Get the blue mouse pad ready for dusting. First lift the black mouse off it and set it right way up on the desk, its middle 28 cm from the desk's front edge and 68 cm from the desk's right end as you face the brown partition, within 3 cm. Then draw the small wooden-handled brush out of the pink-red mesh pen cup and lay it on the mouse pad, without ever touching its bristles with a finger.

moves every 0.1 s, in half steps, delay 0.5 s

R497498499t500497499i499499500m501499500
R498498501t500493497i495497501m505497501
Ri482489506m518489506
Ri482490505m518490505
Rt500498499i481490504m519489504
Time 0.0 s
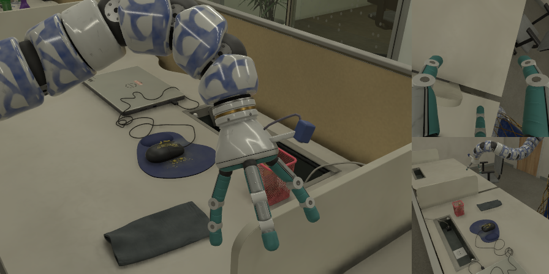C528 R520600374525581447413495451142t500418647i571541647m429541647e437555409

Ri481489502m519489502
Ri481489501m519489501
Ri482489499m519490499
Ri482489498m518490498
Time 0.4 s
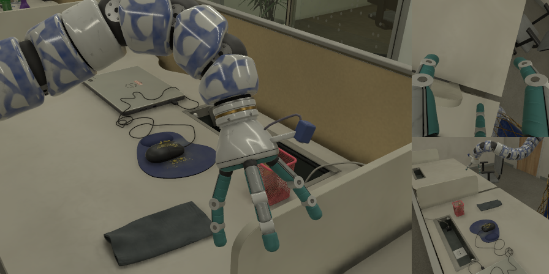C528 R520600374525581447413495451137t500412644i561535650m439535650e438555409

Ri482490496m518490496
Rt500499499i484491496m516490496
Rt500498499i485492496m515491496
Rt500497499i490494497
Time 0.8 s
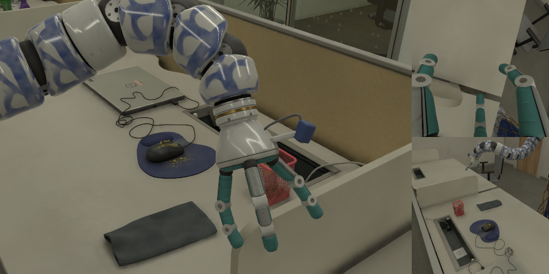C528 R520600374525581447413495451103t500411644i539522653m461522653e438555409

Rt500497499
Ri497498499
hold
hold
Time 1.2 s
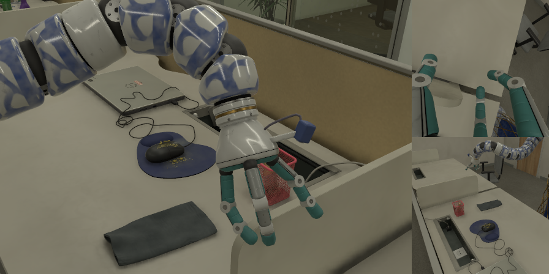C528 R520600374525581447413495451073t500410643i519511649m482511649e438555409

R494496501
hold
R494494501
hold
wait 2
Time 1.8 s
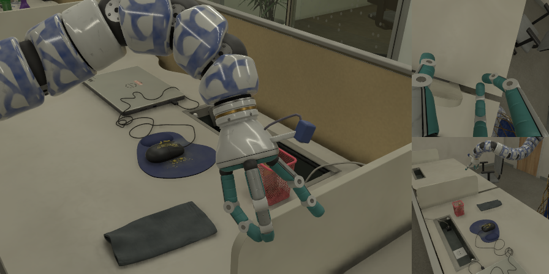C528 R520600374525581447413495451062t500407642i510506647m489506647e438555409

R495498503t500499500
R487498514500494500500t500497499
R474498532503486501500t500498499
R457498556504476503500t500500499
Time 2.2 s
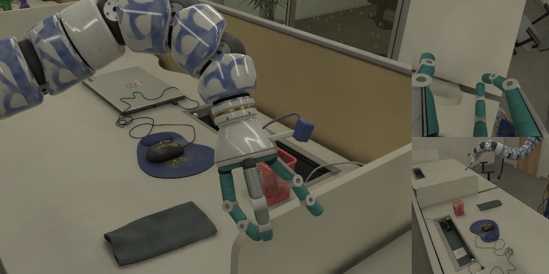C528 R520599374525581447413495451062t500407642i510506647m489506647e437555410

R439498577506468503500t500501500
R426498592507462505500
R419498605507456505500t500499500
R417498609507454505500
R415498610507454505500
R416502611507454505500
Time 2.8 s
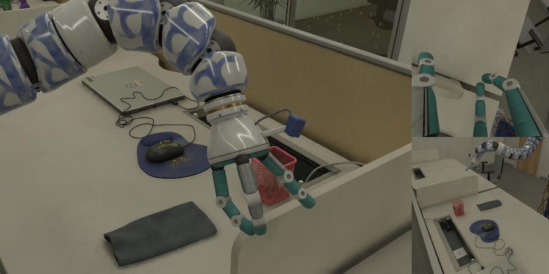C528 R517599378528582450416495445064t500405641i510506647m489506647e432555413

R420506611507454505500t500501500
R428512612506456503500
R434516611506458503500
R438524615505458502500t500499500
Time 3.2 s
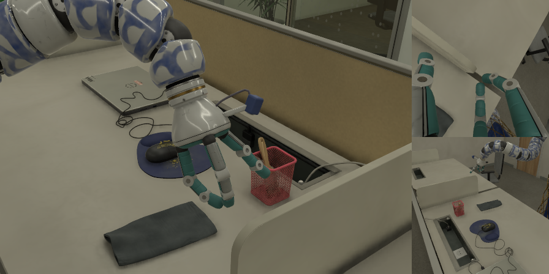C528 R505599395536585461432496427064t500405641i510506647m489506647e415552423

R443528620504456500500
R450536621503458496500
R455542622504458495500t500502501
R463550623503460494500t500501500
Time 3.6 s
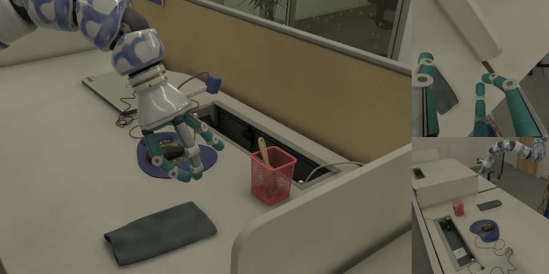C528 R493600413542587475453498412063t500406641i510506647m489506647e398551431

R467554623503460494500
R473558622504460491500t500499499
R476560623503462489500
R477564620503462489500
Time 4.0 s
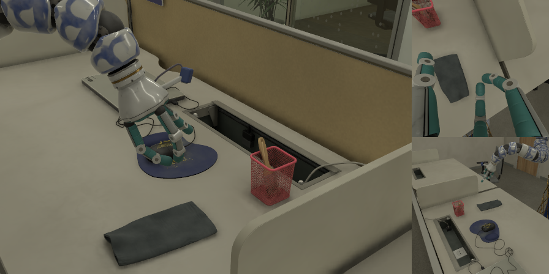C528 R484605433546588488475500403064t500404641i510506647m489506647e386554436

R478564622503462489500
R477566620504462491500
R480564621506462490500
R480564621506462490500
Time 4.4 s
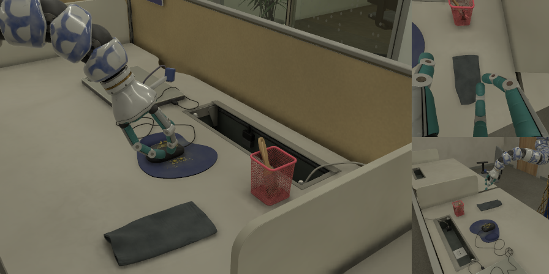C528 R479614453550586500497501400063t500406641i510506647m489506647e379559437

R480564623505462488500
R482564617503462489500
R480564618504462491500
R481562611504464491500
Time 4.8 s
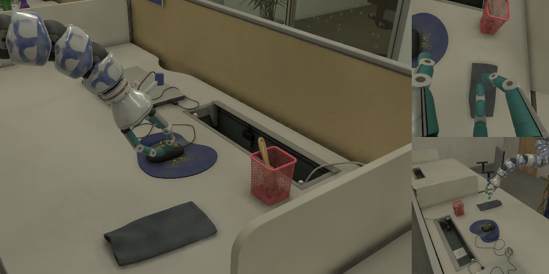C528 R476624473554584511518502402064t500405641i510506647m489506647e377566438

R485556600505468493500
R488544581503474494500
R490534555503480496500
R494520532
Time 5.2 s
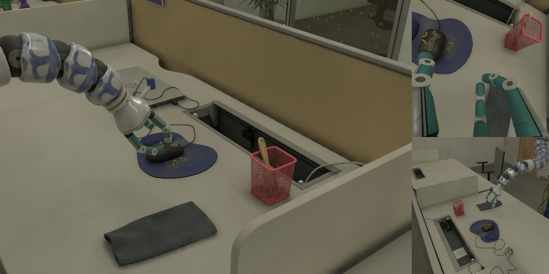C528 R474634493555580523537501407064t500405641i510506647m489506647e381572438

hold
hold
hold
hold
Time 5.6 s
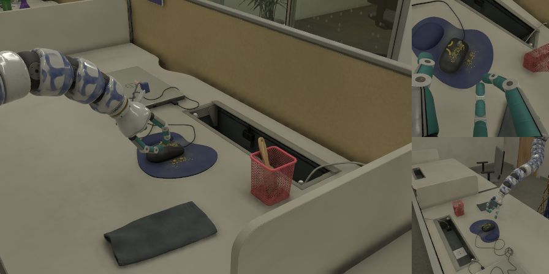C528 R471644510554577534553500415064t500405641i510506647m489506647e390577437

R491506509
R487516518
R494526528
R509532531e543512518
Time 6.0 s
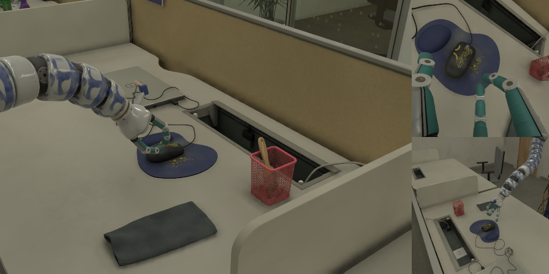C528 R471646515553576537557500418064t500405641i510506647m489506647e393578437

R524532533e559506523
R522538529e561500522
R519538524e558494520
R508542516e543498518
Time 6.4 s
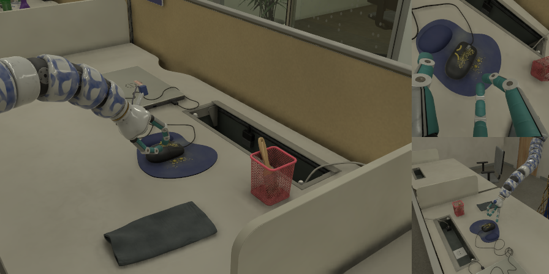C528 R470647516552577537558500418064t500405641i510506647m489506647e394578437

R506534512e530502518
R499534507500500500500e520504517
R499520507
R500510504
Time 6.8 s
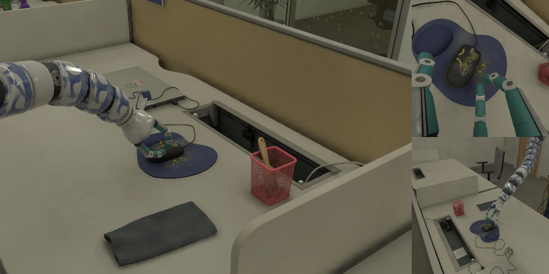C528 R472653521553576537557500418064t500405641i510506647m489506647e402579440

hold
hold
hold
hold
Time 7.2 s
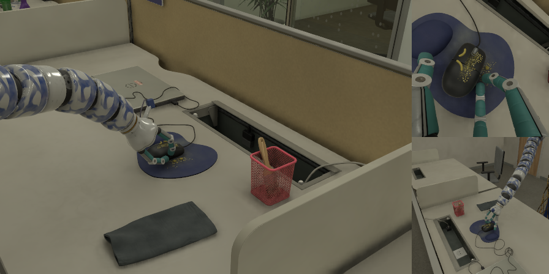C528 R473660523553577537558500418064t500405641i510506647m489506647e407580443

hold
hold
hold
hold
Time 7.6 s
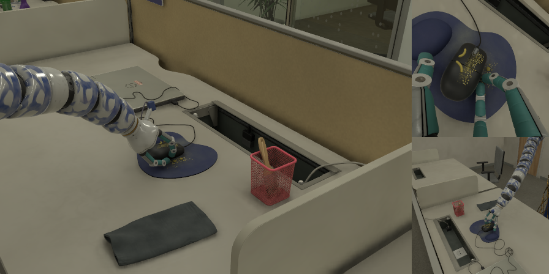C528 R474662524553576537558500418064t500405641i510506647m489506647e408580444

hold
Rt500513505i495498500m505497500
Rt500518506
Ri495497500m506497500
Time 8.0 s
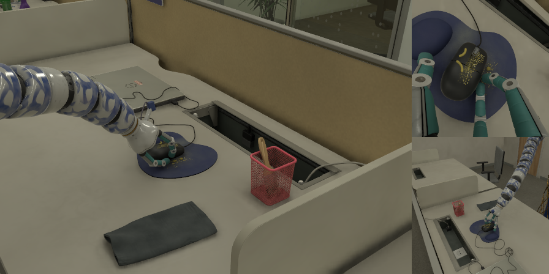C528 R474662524553576537558500418064t500405641i510506647m489506647e408580444

Rt500518501i496497499m505497499
Rt500516500
Rt500515500
Ri494497497m507496496
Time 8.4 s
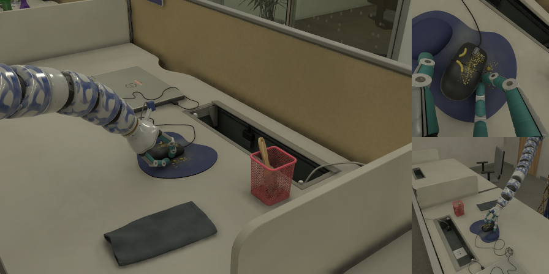C528 R474662524553576537558500418061t500408642i510506647m490506647e408580444

Rt500513501i488494493m513490491
Rt500518501i483490489m518486487
Rt500518501i483490488
Rt500518501m517488488
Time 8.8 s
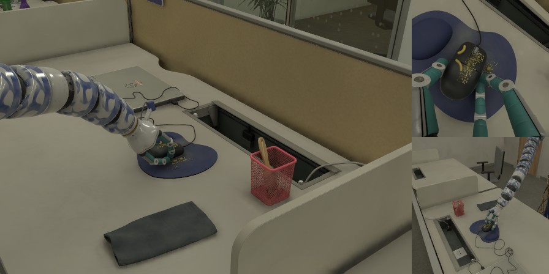C528 R474662524553576537558500418041t500429646i507503647m494504648e408580444

hold
hold
R499486498
R497468499
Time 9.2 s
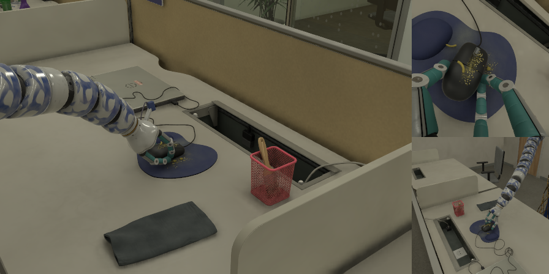C528 R474662524553576537558500418039t500433646i506504648m495505648e408580444

R491446500
R482432500500498500500
R467436497502496499500
R450450495500494500500
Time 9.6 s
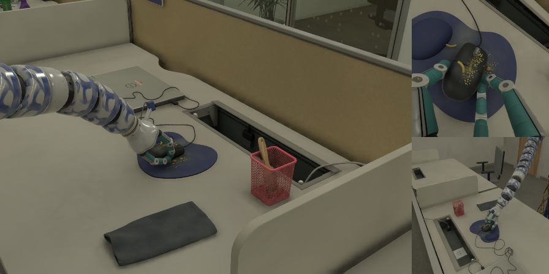C528 R474662524553576537558500418039t500433646i506504647m496505648e408580444

R435468493500492500500
R433476497502492499500
R426488496502490499500
R423496495500490500500
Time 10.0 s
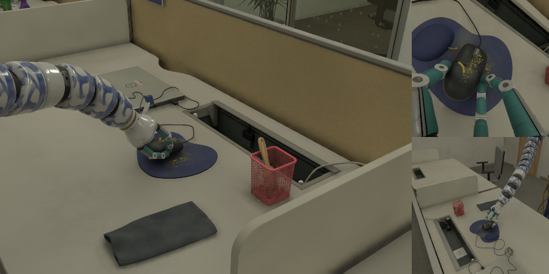C528 R472656524553576537558500418037t500434646i506503647m495505648e405578442

R417498491499490498500e394518499
R406500493499488498500
R395502489499486498500
R388504488499486498500
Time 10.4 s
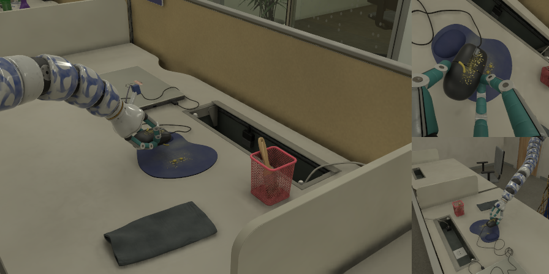C528 R464649523551576540561500421037t500434646i506503647m495505648e395578440

R381506488500486500500
R383508487500486500500
R385514488500486500500e391526480
R401530491500488500500e415552475
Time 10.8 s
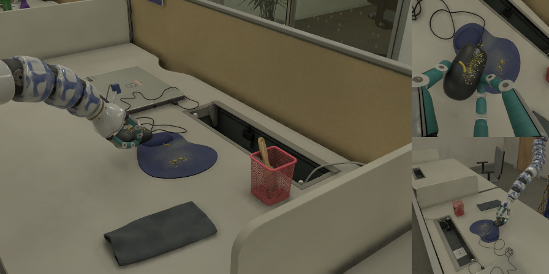C528 R450649522548576543566501425037t500434646i506503647m495505648e379580439

R425540494499490498500e442570471
R443550498e467576472
R462550501e489564479
R479546502e501546484
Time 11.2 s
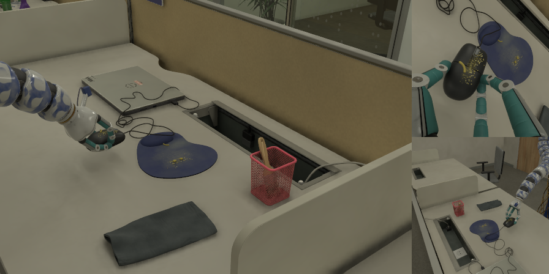C528 R432650521545576547572501431037t500434646i506503647m496505648e359579438

R491534500e510528493
R496518500e507514496
hold
hold
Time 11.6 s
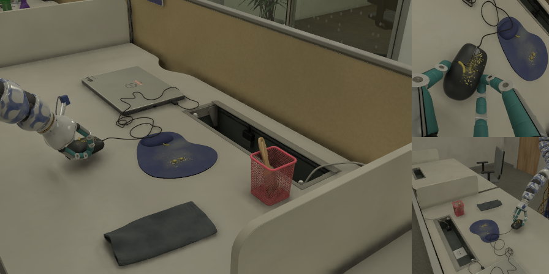C528 R420656519542577549576500435037t500434646i506503647m495505648e349586435

R499504498
hold
Rt500511501i486493491m513490490
Rt500498500i503503500m496500500
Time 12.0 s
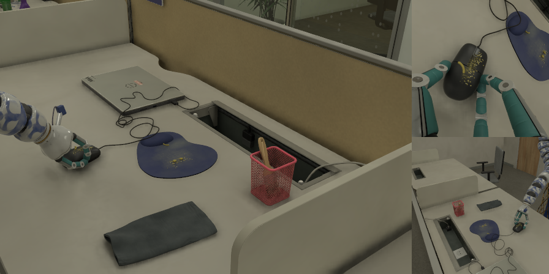C528 R417662520542576549576500435037t500434646i506503647m496505648e349592433

Rt500498501
Rt500499501m496500500
Ri503502500m495499500
Rt500500501m494497500
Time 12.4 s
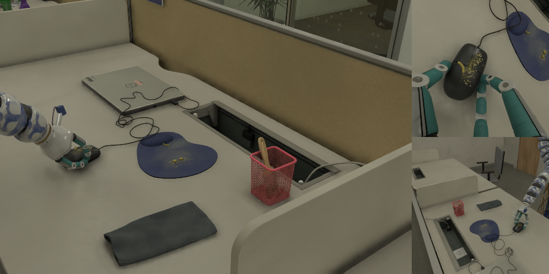C528 R417662520542576550576501435037t500434646i506503647m496505647e349592433

Rt500499501m493496500
Rt500498501m494497500
Rt500496500m495499500
Rt500494499m497503500
Rt500491497m499506500
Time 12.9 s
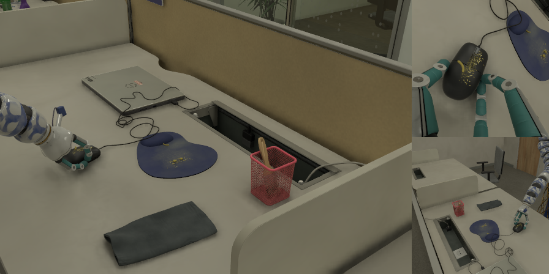C528 R417662520542576549576500435044t500431646i509505647m492506647e349592433

Rt500493498m501507499
Rm503506499
Rm503502500
Rt500500501m502498500
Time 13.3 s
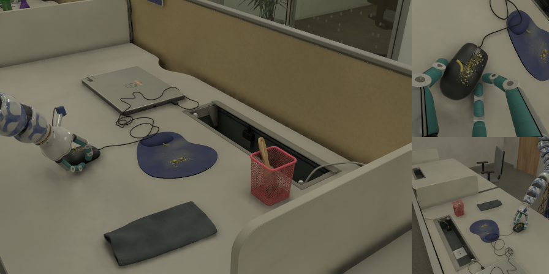C528 R417663519542576549576500435051t500427647i511506647m486504647e349592433

R498494501t500501501m500496500
R500478500
R502458499t500499500m500498500
R504432495t500499500e481468507
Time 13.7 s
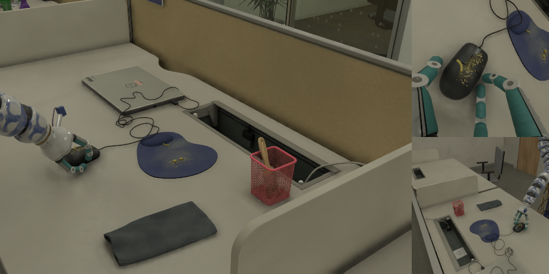C528 R417663519542576549576500435058t500419645i511506647m487510646e349592433

R514414493e486468507
R544408489498502496500e503470510
R572418483495502494500e525468514
R602434474493504490500e552472518
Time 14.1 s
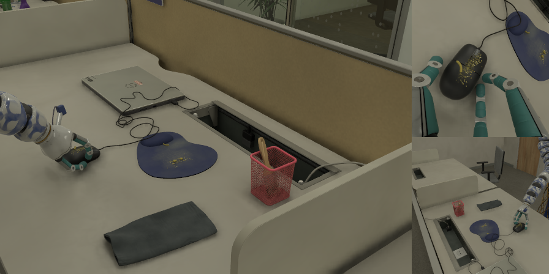C528 R418661520542576549576500435056t500419646i511506647m488508646e349592433

R619450469490504489500e569478516
R628462465487504489500e581488512
R630464464487504489500
R633464465487504489500
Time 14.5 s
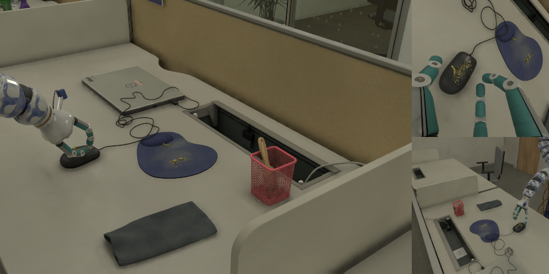C528 R421648518542576549576499435057t500418645i511506647m488507646e347587434

R632462468489504488500
R633464465487504489500
R630464464487504489500
R635462464489504488500
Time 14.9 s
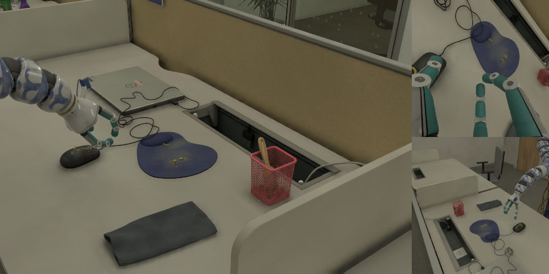C528 R441640513547577544575491434057t500418646i511506647m488507646e357583437

R635462464489504488500
R633466465489504488500
R632464468489504488500
R631464466489504488500
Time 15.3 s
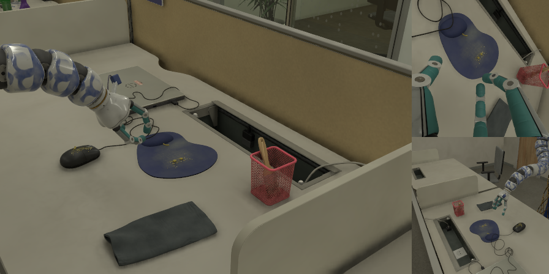C528 R462635507553576537573482434057t500418646i511506647m488507646e372582438

R632464463487504489500
R633462465487504489500
R626466466487504489500
R624464465490504489500e608472487
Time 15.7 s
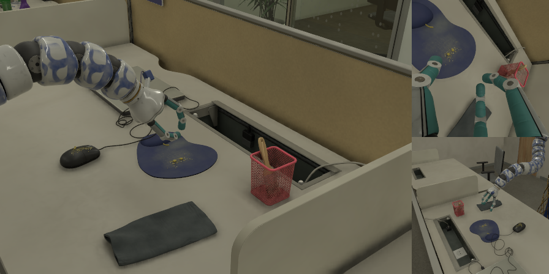C528 R485629502559575531570473433057t500418646i511506647m488507646e389579438

R604472471491502491500
R583472477494502492500
R556480487
R529490491
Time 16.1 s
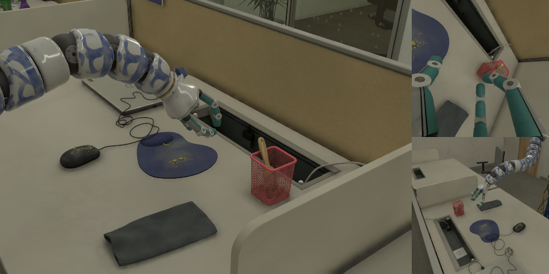C528 R507624496564573524566464434057t500418646i511506647m488507646e407575436

R512492496499500498500
R502494499
hold
hold
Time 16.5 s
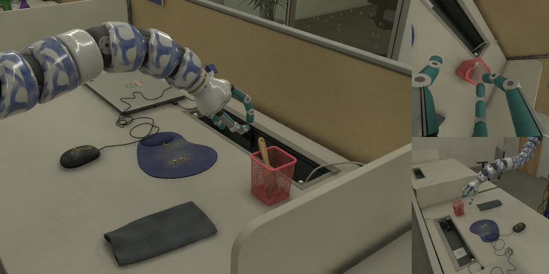C528 R524619491568570520563457435057t500418646i511506647m488507646e423570434

hold
hold
hold
R496496502
hold
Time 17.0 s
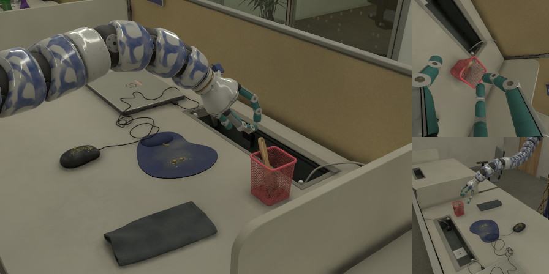C528 R527618490569570519562456435057t500418646i511506647m488507646e427568434

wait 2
R485506501497498499500t500513502i495497500m504498501
R476516501494498501500t500518501m504498500
R481534503491496500500t500517501m504497500
R500548504t500514499i495497499m505497499
R518556504t500511500m504497500
R527552504t500510500m504498500
R526550502t500507500
R522540502t500505500
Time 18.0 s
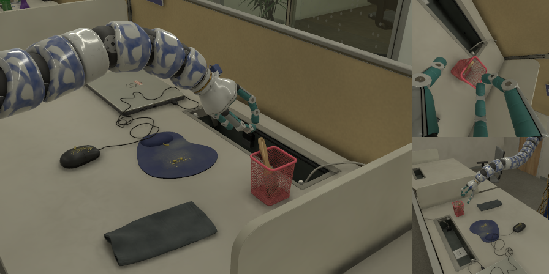C528 R525619490569570519563456436046t500429647i508505647m490506647e425569434

R517532502t500505500i497500499
R515522503t500505500m503499499
R505518502t500505500
R503508501t500505500
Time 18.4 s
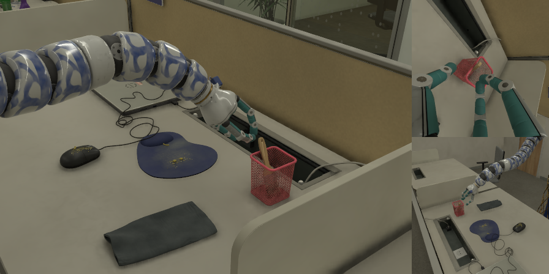C528 R527628491569571517563453438031t500444647i506502647m493503648e429570434

Rt500505500
Rt500505500
Rt500505500
Rt500505500
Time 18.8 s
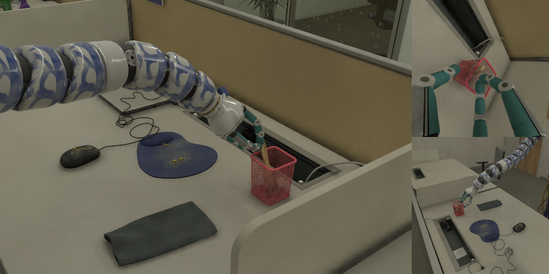C528 R531634492569571517563453438027t500451647i507502647m493503648e435568435

Rt500505500
Rt500505500
Rt500505500
Rt500506500
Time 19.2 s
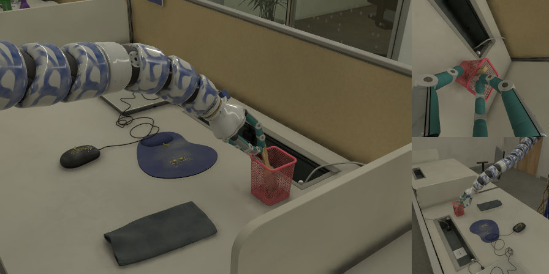C528 R531635492568571517564454438023t500457647i507502648m494503648e436567435

Rt500506500
Rt500506500
Rt500506500
Rt500506500
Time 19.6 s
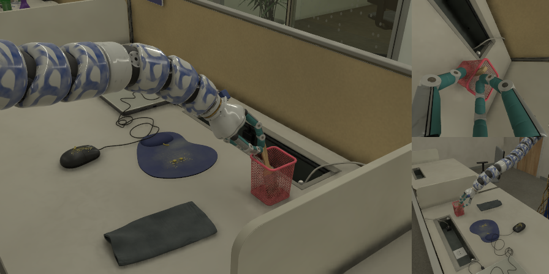C528 R531635492568571517564454438019t500463647i507502648m494503648e436567435

Rt500506500
Rt500506500
Rt500506500
Rt500506500
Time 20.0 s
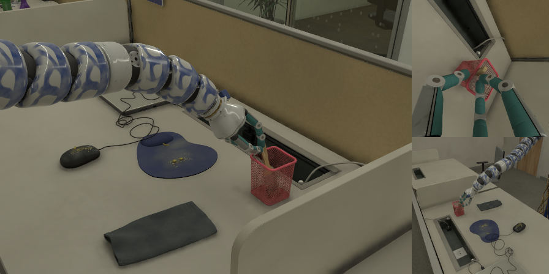C528 R531635492568571517564454438014t500470647i507502648m494503648e436567435

Rt500506500
Rt500506500
Rt500506500
Rt500506500
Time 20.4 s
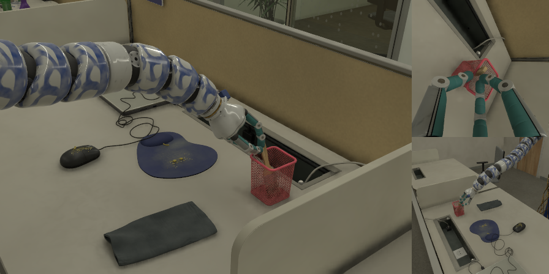C528 R531635492568571517564454438009t500477647i507502648m494503648e436567435

Rt500506500
Rt500506500
Rt500506499
Rt500504497i493497496m507496496
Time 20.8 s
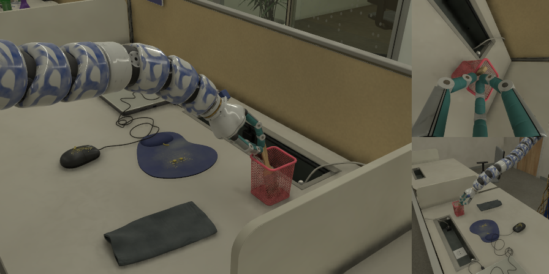C528 R531635492568571517564454438004t500485647i507502648m494503648e436567435

Rt500505497i492496496
hold
Rm507496496
Rt500495499i504503500m496503500
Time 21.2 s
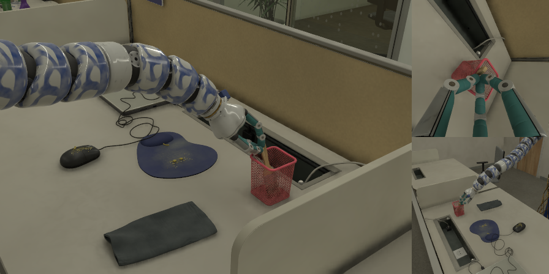C528 R531635492568571517564454438000t500491648i507503648m493503648e436567435

hold
Rt500495499
Rt500494499i502502499m498501499
Rt500494499
Rt500494499
Rt500492500
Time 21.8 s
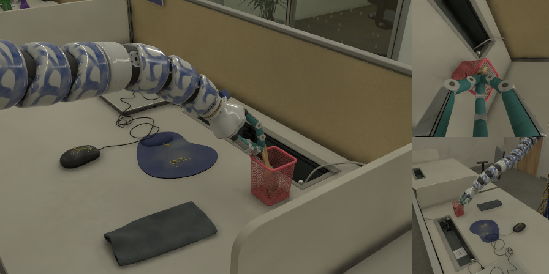C528 R531635492568571517564454438002t500490646i507504647m493504648e436567435

Rt500491501
Rt500490501
Rt500489501
Rt500489501
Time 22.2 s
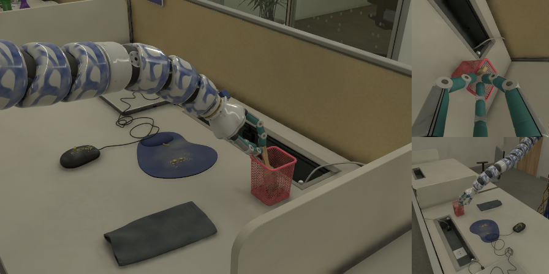C528 R531635492568571517564454438011t500483645i510506646m490506647e436567435

hold
hold
hold
R504494500
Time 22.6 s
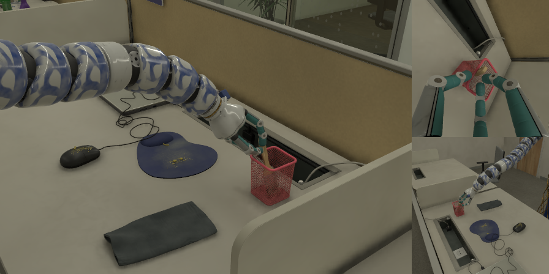C528 R531635492568571517564454438019t500472646i510506646m490506647e436567435

R510492502
R514492506502502499500
R513494511504502500500
R511498512504502500500
R508498511504502500500
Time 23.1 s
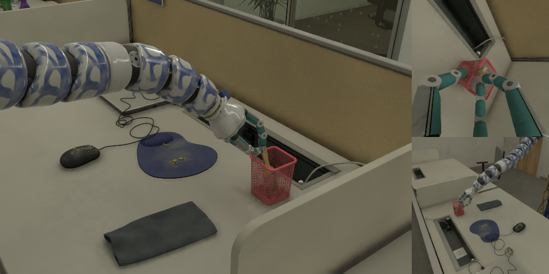C528 R531635492568571517564454438025t500463647i510506646m490506647e436567435

R506498508
hold
hold
hold
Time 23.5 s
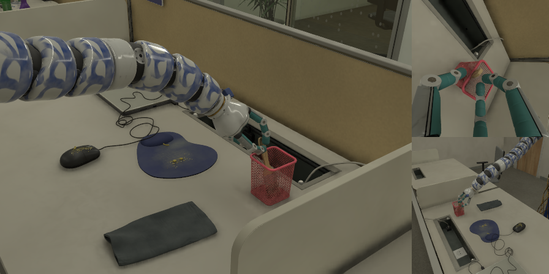C528 R534635493569570518563454437025t500463647i510506646m490506647e439565436

hold
Rt500505500i496498500m504498500
hold
Rt500505500i496497500m504497500
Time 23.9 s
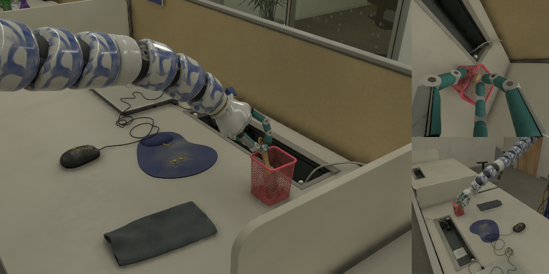C528 R535635494569570518563455436025t500463647i510506646m490506647e441562438

Rt500505500i496497500m504497500
Rt500505500
Rt500505500
Rt500505500
Rt500505500
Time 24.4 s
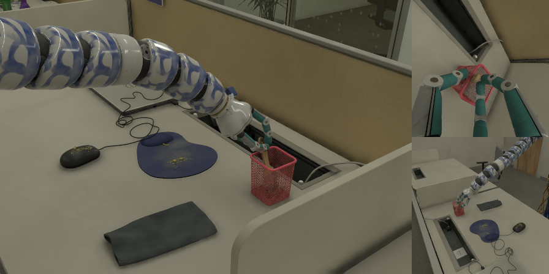C528 R535635494569570518563455436018t500467647i507505647m493504647e441562438

Rt500505500
Rt500506500
Rt500506500
Rt500506500
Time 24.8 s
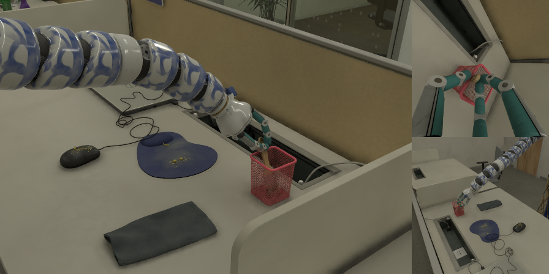C528 R535635495569570518563455436012t500473647i507503648m493502648e441562438

Rt500506500
Rt500503499i494498497m507498497
Rt500508496i487493492m514493492
Rt500513493i480489487m520489486
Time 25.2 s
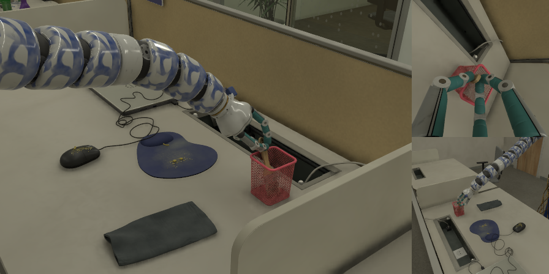C528 R535635495569570518563455436008t500479647i507503648m493502648e441562438

Rt500514492i479488484m522488484
Rt500514492i478489484
Rt500514493i479489485
hold
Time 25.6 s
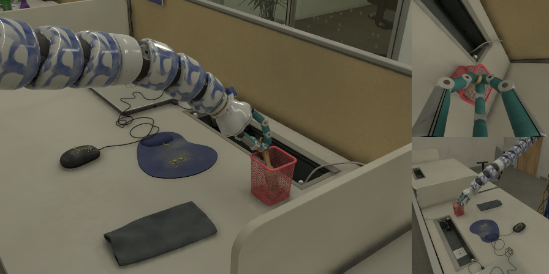C528 R535635494569570518563455436005t500483647i506503648m494503648e441562438

hold
hold
R498482496
R502464495e494502489
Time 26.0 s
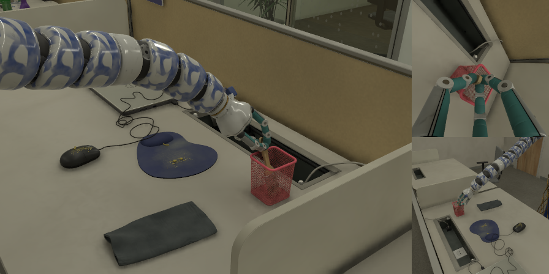C528 R535635494569570518563455436002t500484646i505502647m495501647e441562438

R503438492e494496485
R502418495e491486487
R503396494
R500392496
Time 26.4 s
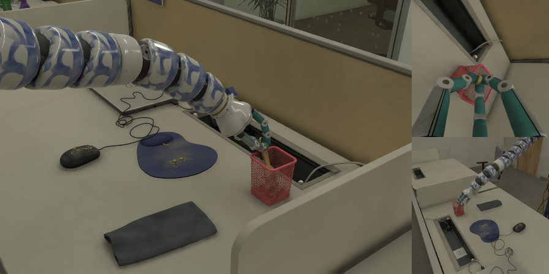C528 R535635495569570518563455436002t500484646i505502647m495501647e441562438

R500390496
R500400496
R501418497
R500440500
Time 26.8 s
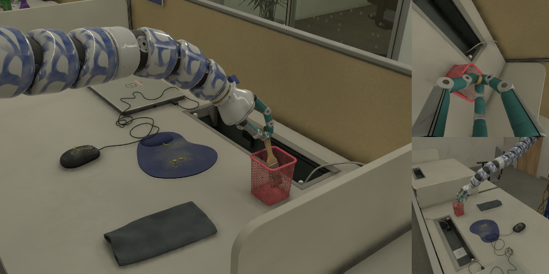C528 R536625494569570519563455436002t500484646i505502647m495501647e440562435

R497468499
R497484499
hold
hold
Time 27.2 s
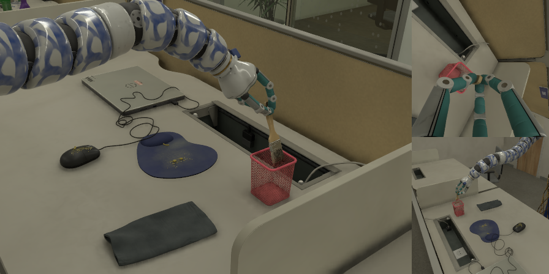C528 R536608493569570519563456436002t500484646i505502647m495501647e439556434

hold
hold
hold
hold
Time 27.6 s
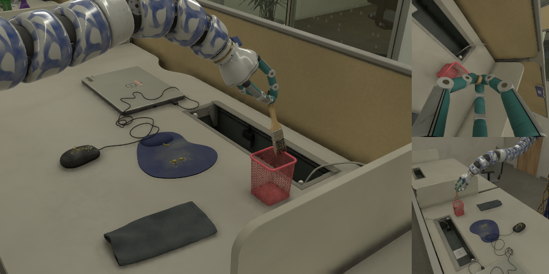C528 R537603492569570518563455436002t500484646i505502647m495501647e439553434

Re509488495
Re513480491
hold
Re517478489
R496496502e518476491
Re520470487
Re519472488
Re520472490
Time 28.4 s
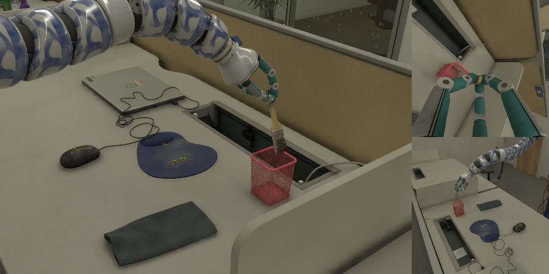C528 R537603493569570518563455436002t500484646i505502647m495501647e439551434

Re519470488
Re520470490
Re520468492
Re520468494
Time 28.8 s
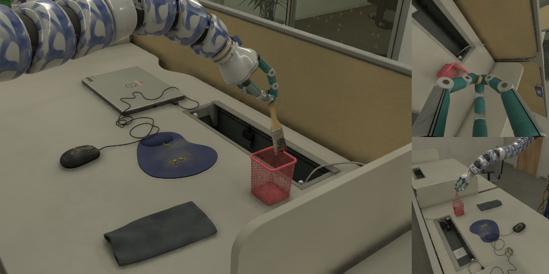C528 R537603493569570518562455436002t500484646i505502647m495501647e441548432

Re520468494
Re521466496
Re519464497
R496498500e515464499
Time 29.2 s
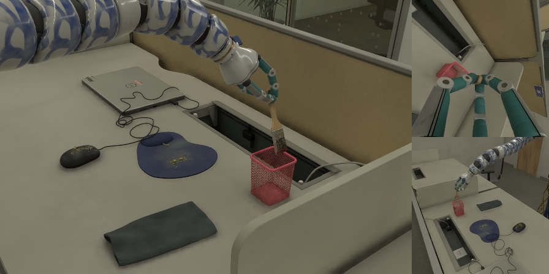C528 R537603493569570518562455436002t500484646i505502647m495501647e444544430

Re514464502
Re516462505
Re515462508
R496500500e514466509
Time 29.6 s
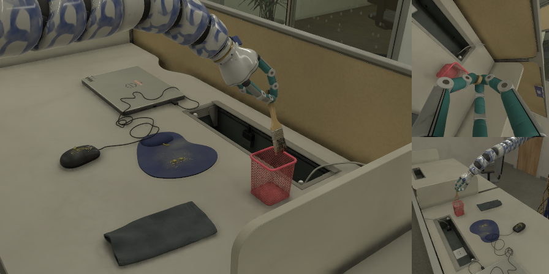C528 R537603493569570518562455436002t500484646i505502647m495501647e446539429

R490496503497494499500e511460508
R475500508491484496500
R451504519481470494500
R434504530472454490500
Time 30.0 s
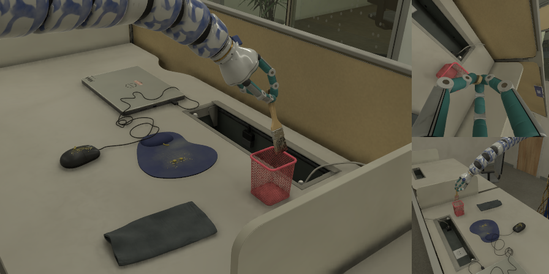C528 R537602493569570518562455436002t500484646i505502647m495501647e449533429

R419510535463442485500
R407516542458434484500
R402520542456430480500
R398524542456428480500
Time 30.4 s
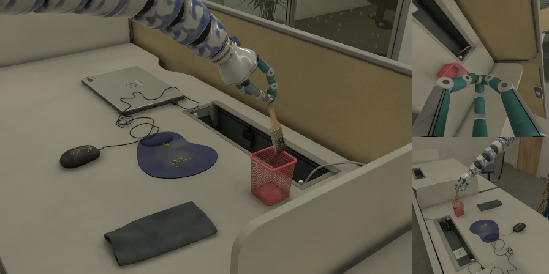C528 R535603493569570519564454439002t500484646i505502647m495501647e450527430

R400526541455428478500
R397534545455428478500
R401538544456428476500
R400548545458428475500
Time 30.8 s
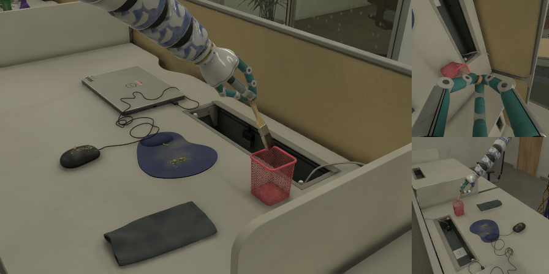C528 R524604499568569527573440468002t500484646i505502647m495501647e445519434

R400552545459428474500
R401558544458428472500
R405564543460428471500
R409570541461428468500
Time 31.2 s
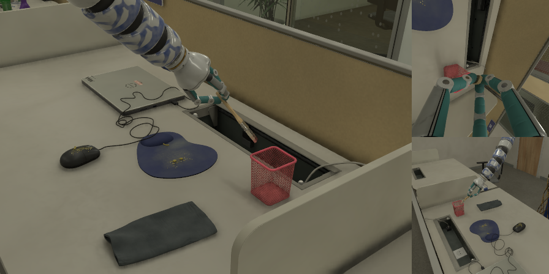C528 R508609507563568536569429514002t500484646i505502647m495501647e436515440

R410574540463426467500
R414578538465426467500e488574499
R416582537466426466500e491580500
R419584535468428465500
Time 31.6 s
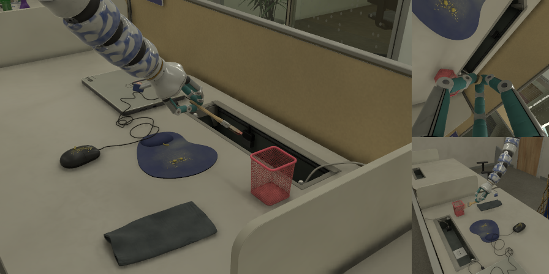C528 R492617514557569544544429555002t500484646i505502647m495501647e429519444

R424586533472434467500
R436588529476442472500
R451586523482456478500
R467580515488470486500
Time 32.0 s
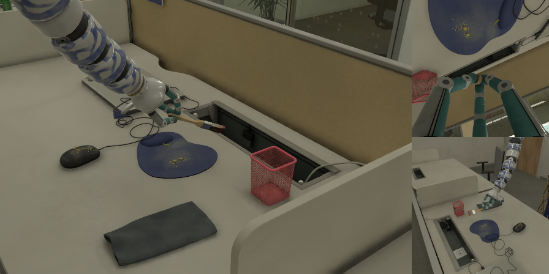C528 R478629521550570551503439580002t500484646i505502647m495501647e426528446

R483568507494484492500
R489562501
R495552498
R497542499
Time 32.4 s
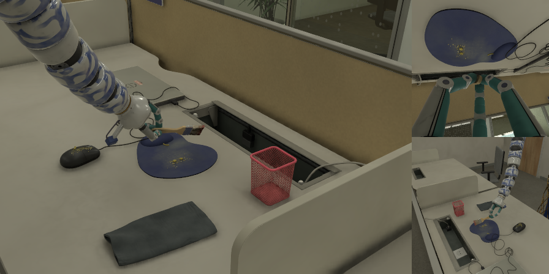C528 R467641527543570556466455583002t500484646i505502647m495501647e424541447

R499530498499500498500
hold
hold
hold
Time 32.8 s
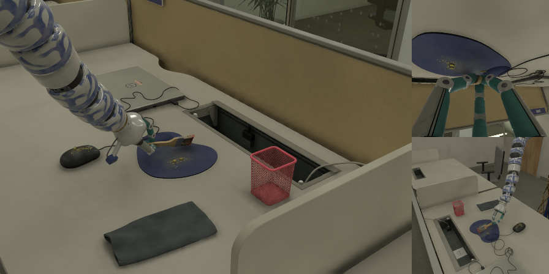C528 R462656529539571558449464578002t500484646i505502647m495501647e423553448

hold
hold
hold
hold
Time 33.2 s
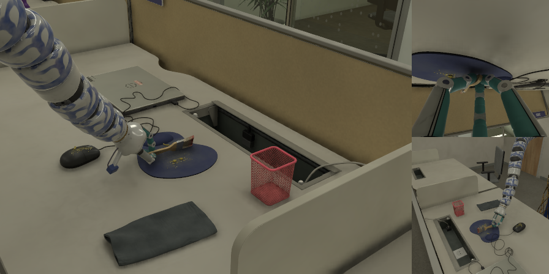C528 R461662529539571558449464578002t500484646i505502647m495501647e422559448

hold
Rt500511495i483491489m518491489
Rt500504498i493497496m507496496
Rt500499500i501500500m499500500
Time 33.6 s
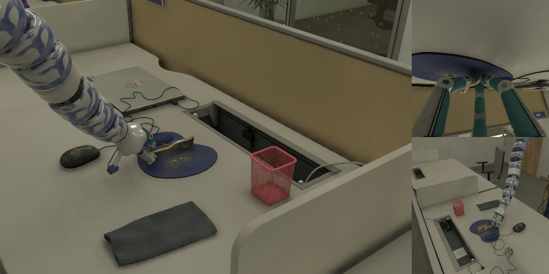C528 R462662529539571558449464578002t500484646i505502647m495501647e422560448

Rt500497500i502501500m497501500
Rt500496500i504502500m496502500
Rt500484500i516510499m483511499
Rt500473500i526516499m474516499
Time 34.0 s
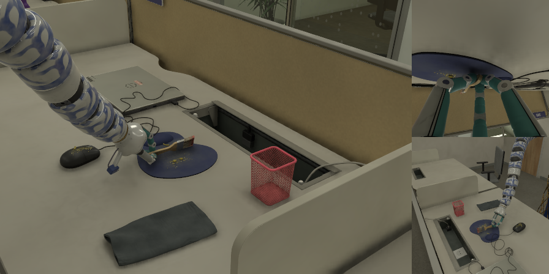C528 R462662529539571558449464578002t500484646i505502647m495501647e422560448

Rt500475500i527517499m473517499
R499502498t500474500
Rt500477501
Rt500478501i506503501
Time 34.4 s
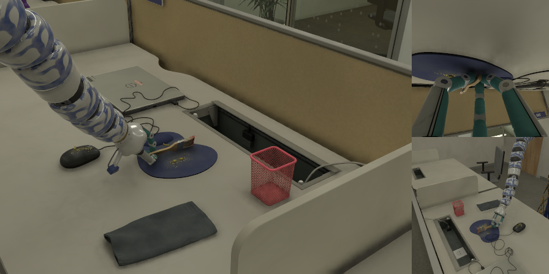C528 R462662529539571558449464578008t500480646i508503647m492503648e422560448

Rt500479501i505502501
Rt500480501
Rt500495502i500499500m502499500
Rt500505501i493495498m509495498
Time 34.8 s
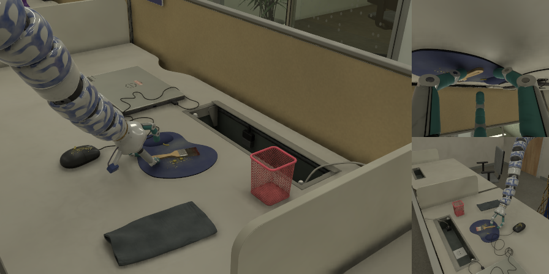C528 R462661529540571558449465578061t500462645i532519646m466519647e422559448

R496510497t500512500i485490496m516491496
R493508499t500514498i483490495m517491495
R492504502t500495502i507504502m493504502
R493498499t500488503
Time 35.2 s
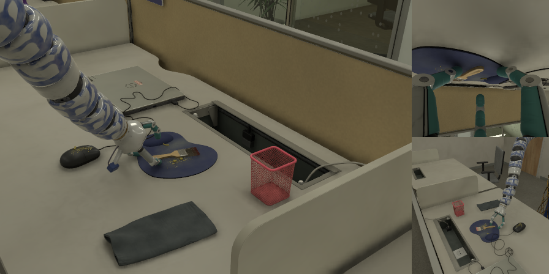C528 R462660529540571558448466578072t500454645i536522647m463521647e422558449

Rt500485503m486508503
R498498496t500486503
R492496493t500488502i505502500
R489490488t500488502i504501500
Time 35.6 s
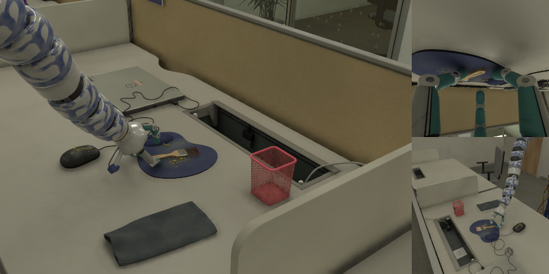C528 R462661528540571557449466579044t500467644i524514643m476514643e423559448

R485474485t500489501i502500500
R485454483i500499500
R486428487t500502500i499500500e501432481
R490408489t500507499i499500500e497414486
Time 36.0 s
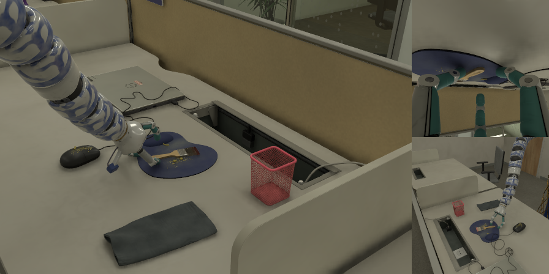C528 R462661528540571558449465578066t500461646i535521647m464521647e423558448

R496396493t500508499e493402490
R495394496
R496408497e480406513
R495430496e474418525
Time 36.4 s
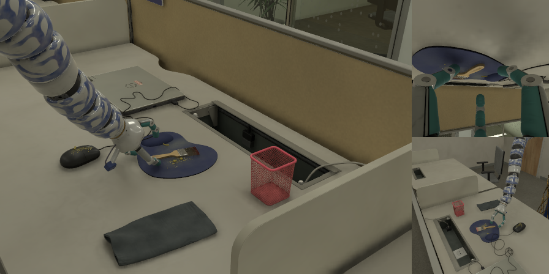C528 R460657527540571558449464578076t500449648i538522647m463521646e423554446

R498454496e478442527
Re485466523
hold
hold
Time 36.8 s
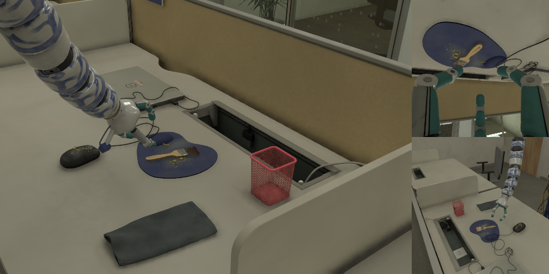C528 R459641525540571558449464578071t500456647i538522647m463521646e421539444

R497498499
hold
hold
hold
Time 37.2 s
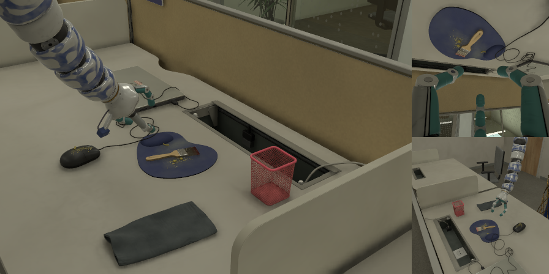C528 R459632525539571558449464578071t500457647i538522647m463521646e418528447

hold
hold
R498498501
hold
hold
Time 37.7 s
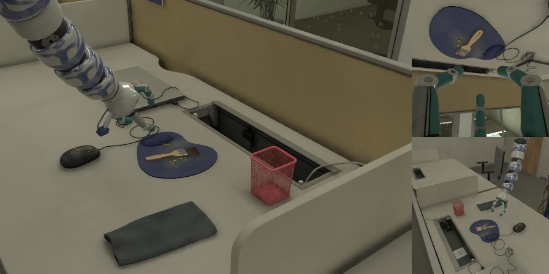C528 R459632525539571558449464578071t500457647i538522647m463521646e417527448

hold
hold
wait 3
R497498499
hold
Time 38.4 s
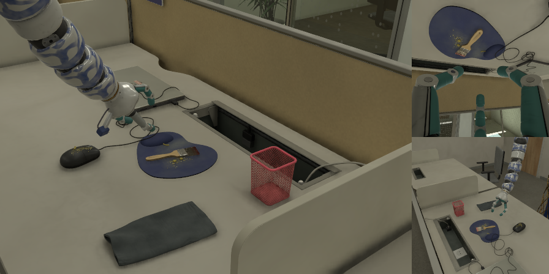C528 R459632525539571558449464578071t500457647i538522647m463521646e417527448

hold
hold
hold
hold
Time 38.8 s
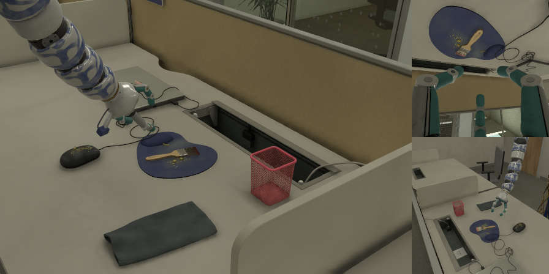C528 R459632525539571558449464578071t500457647i538522647m463521646e417527448

done
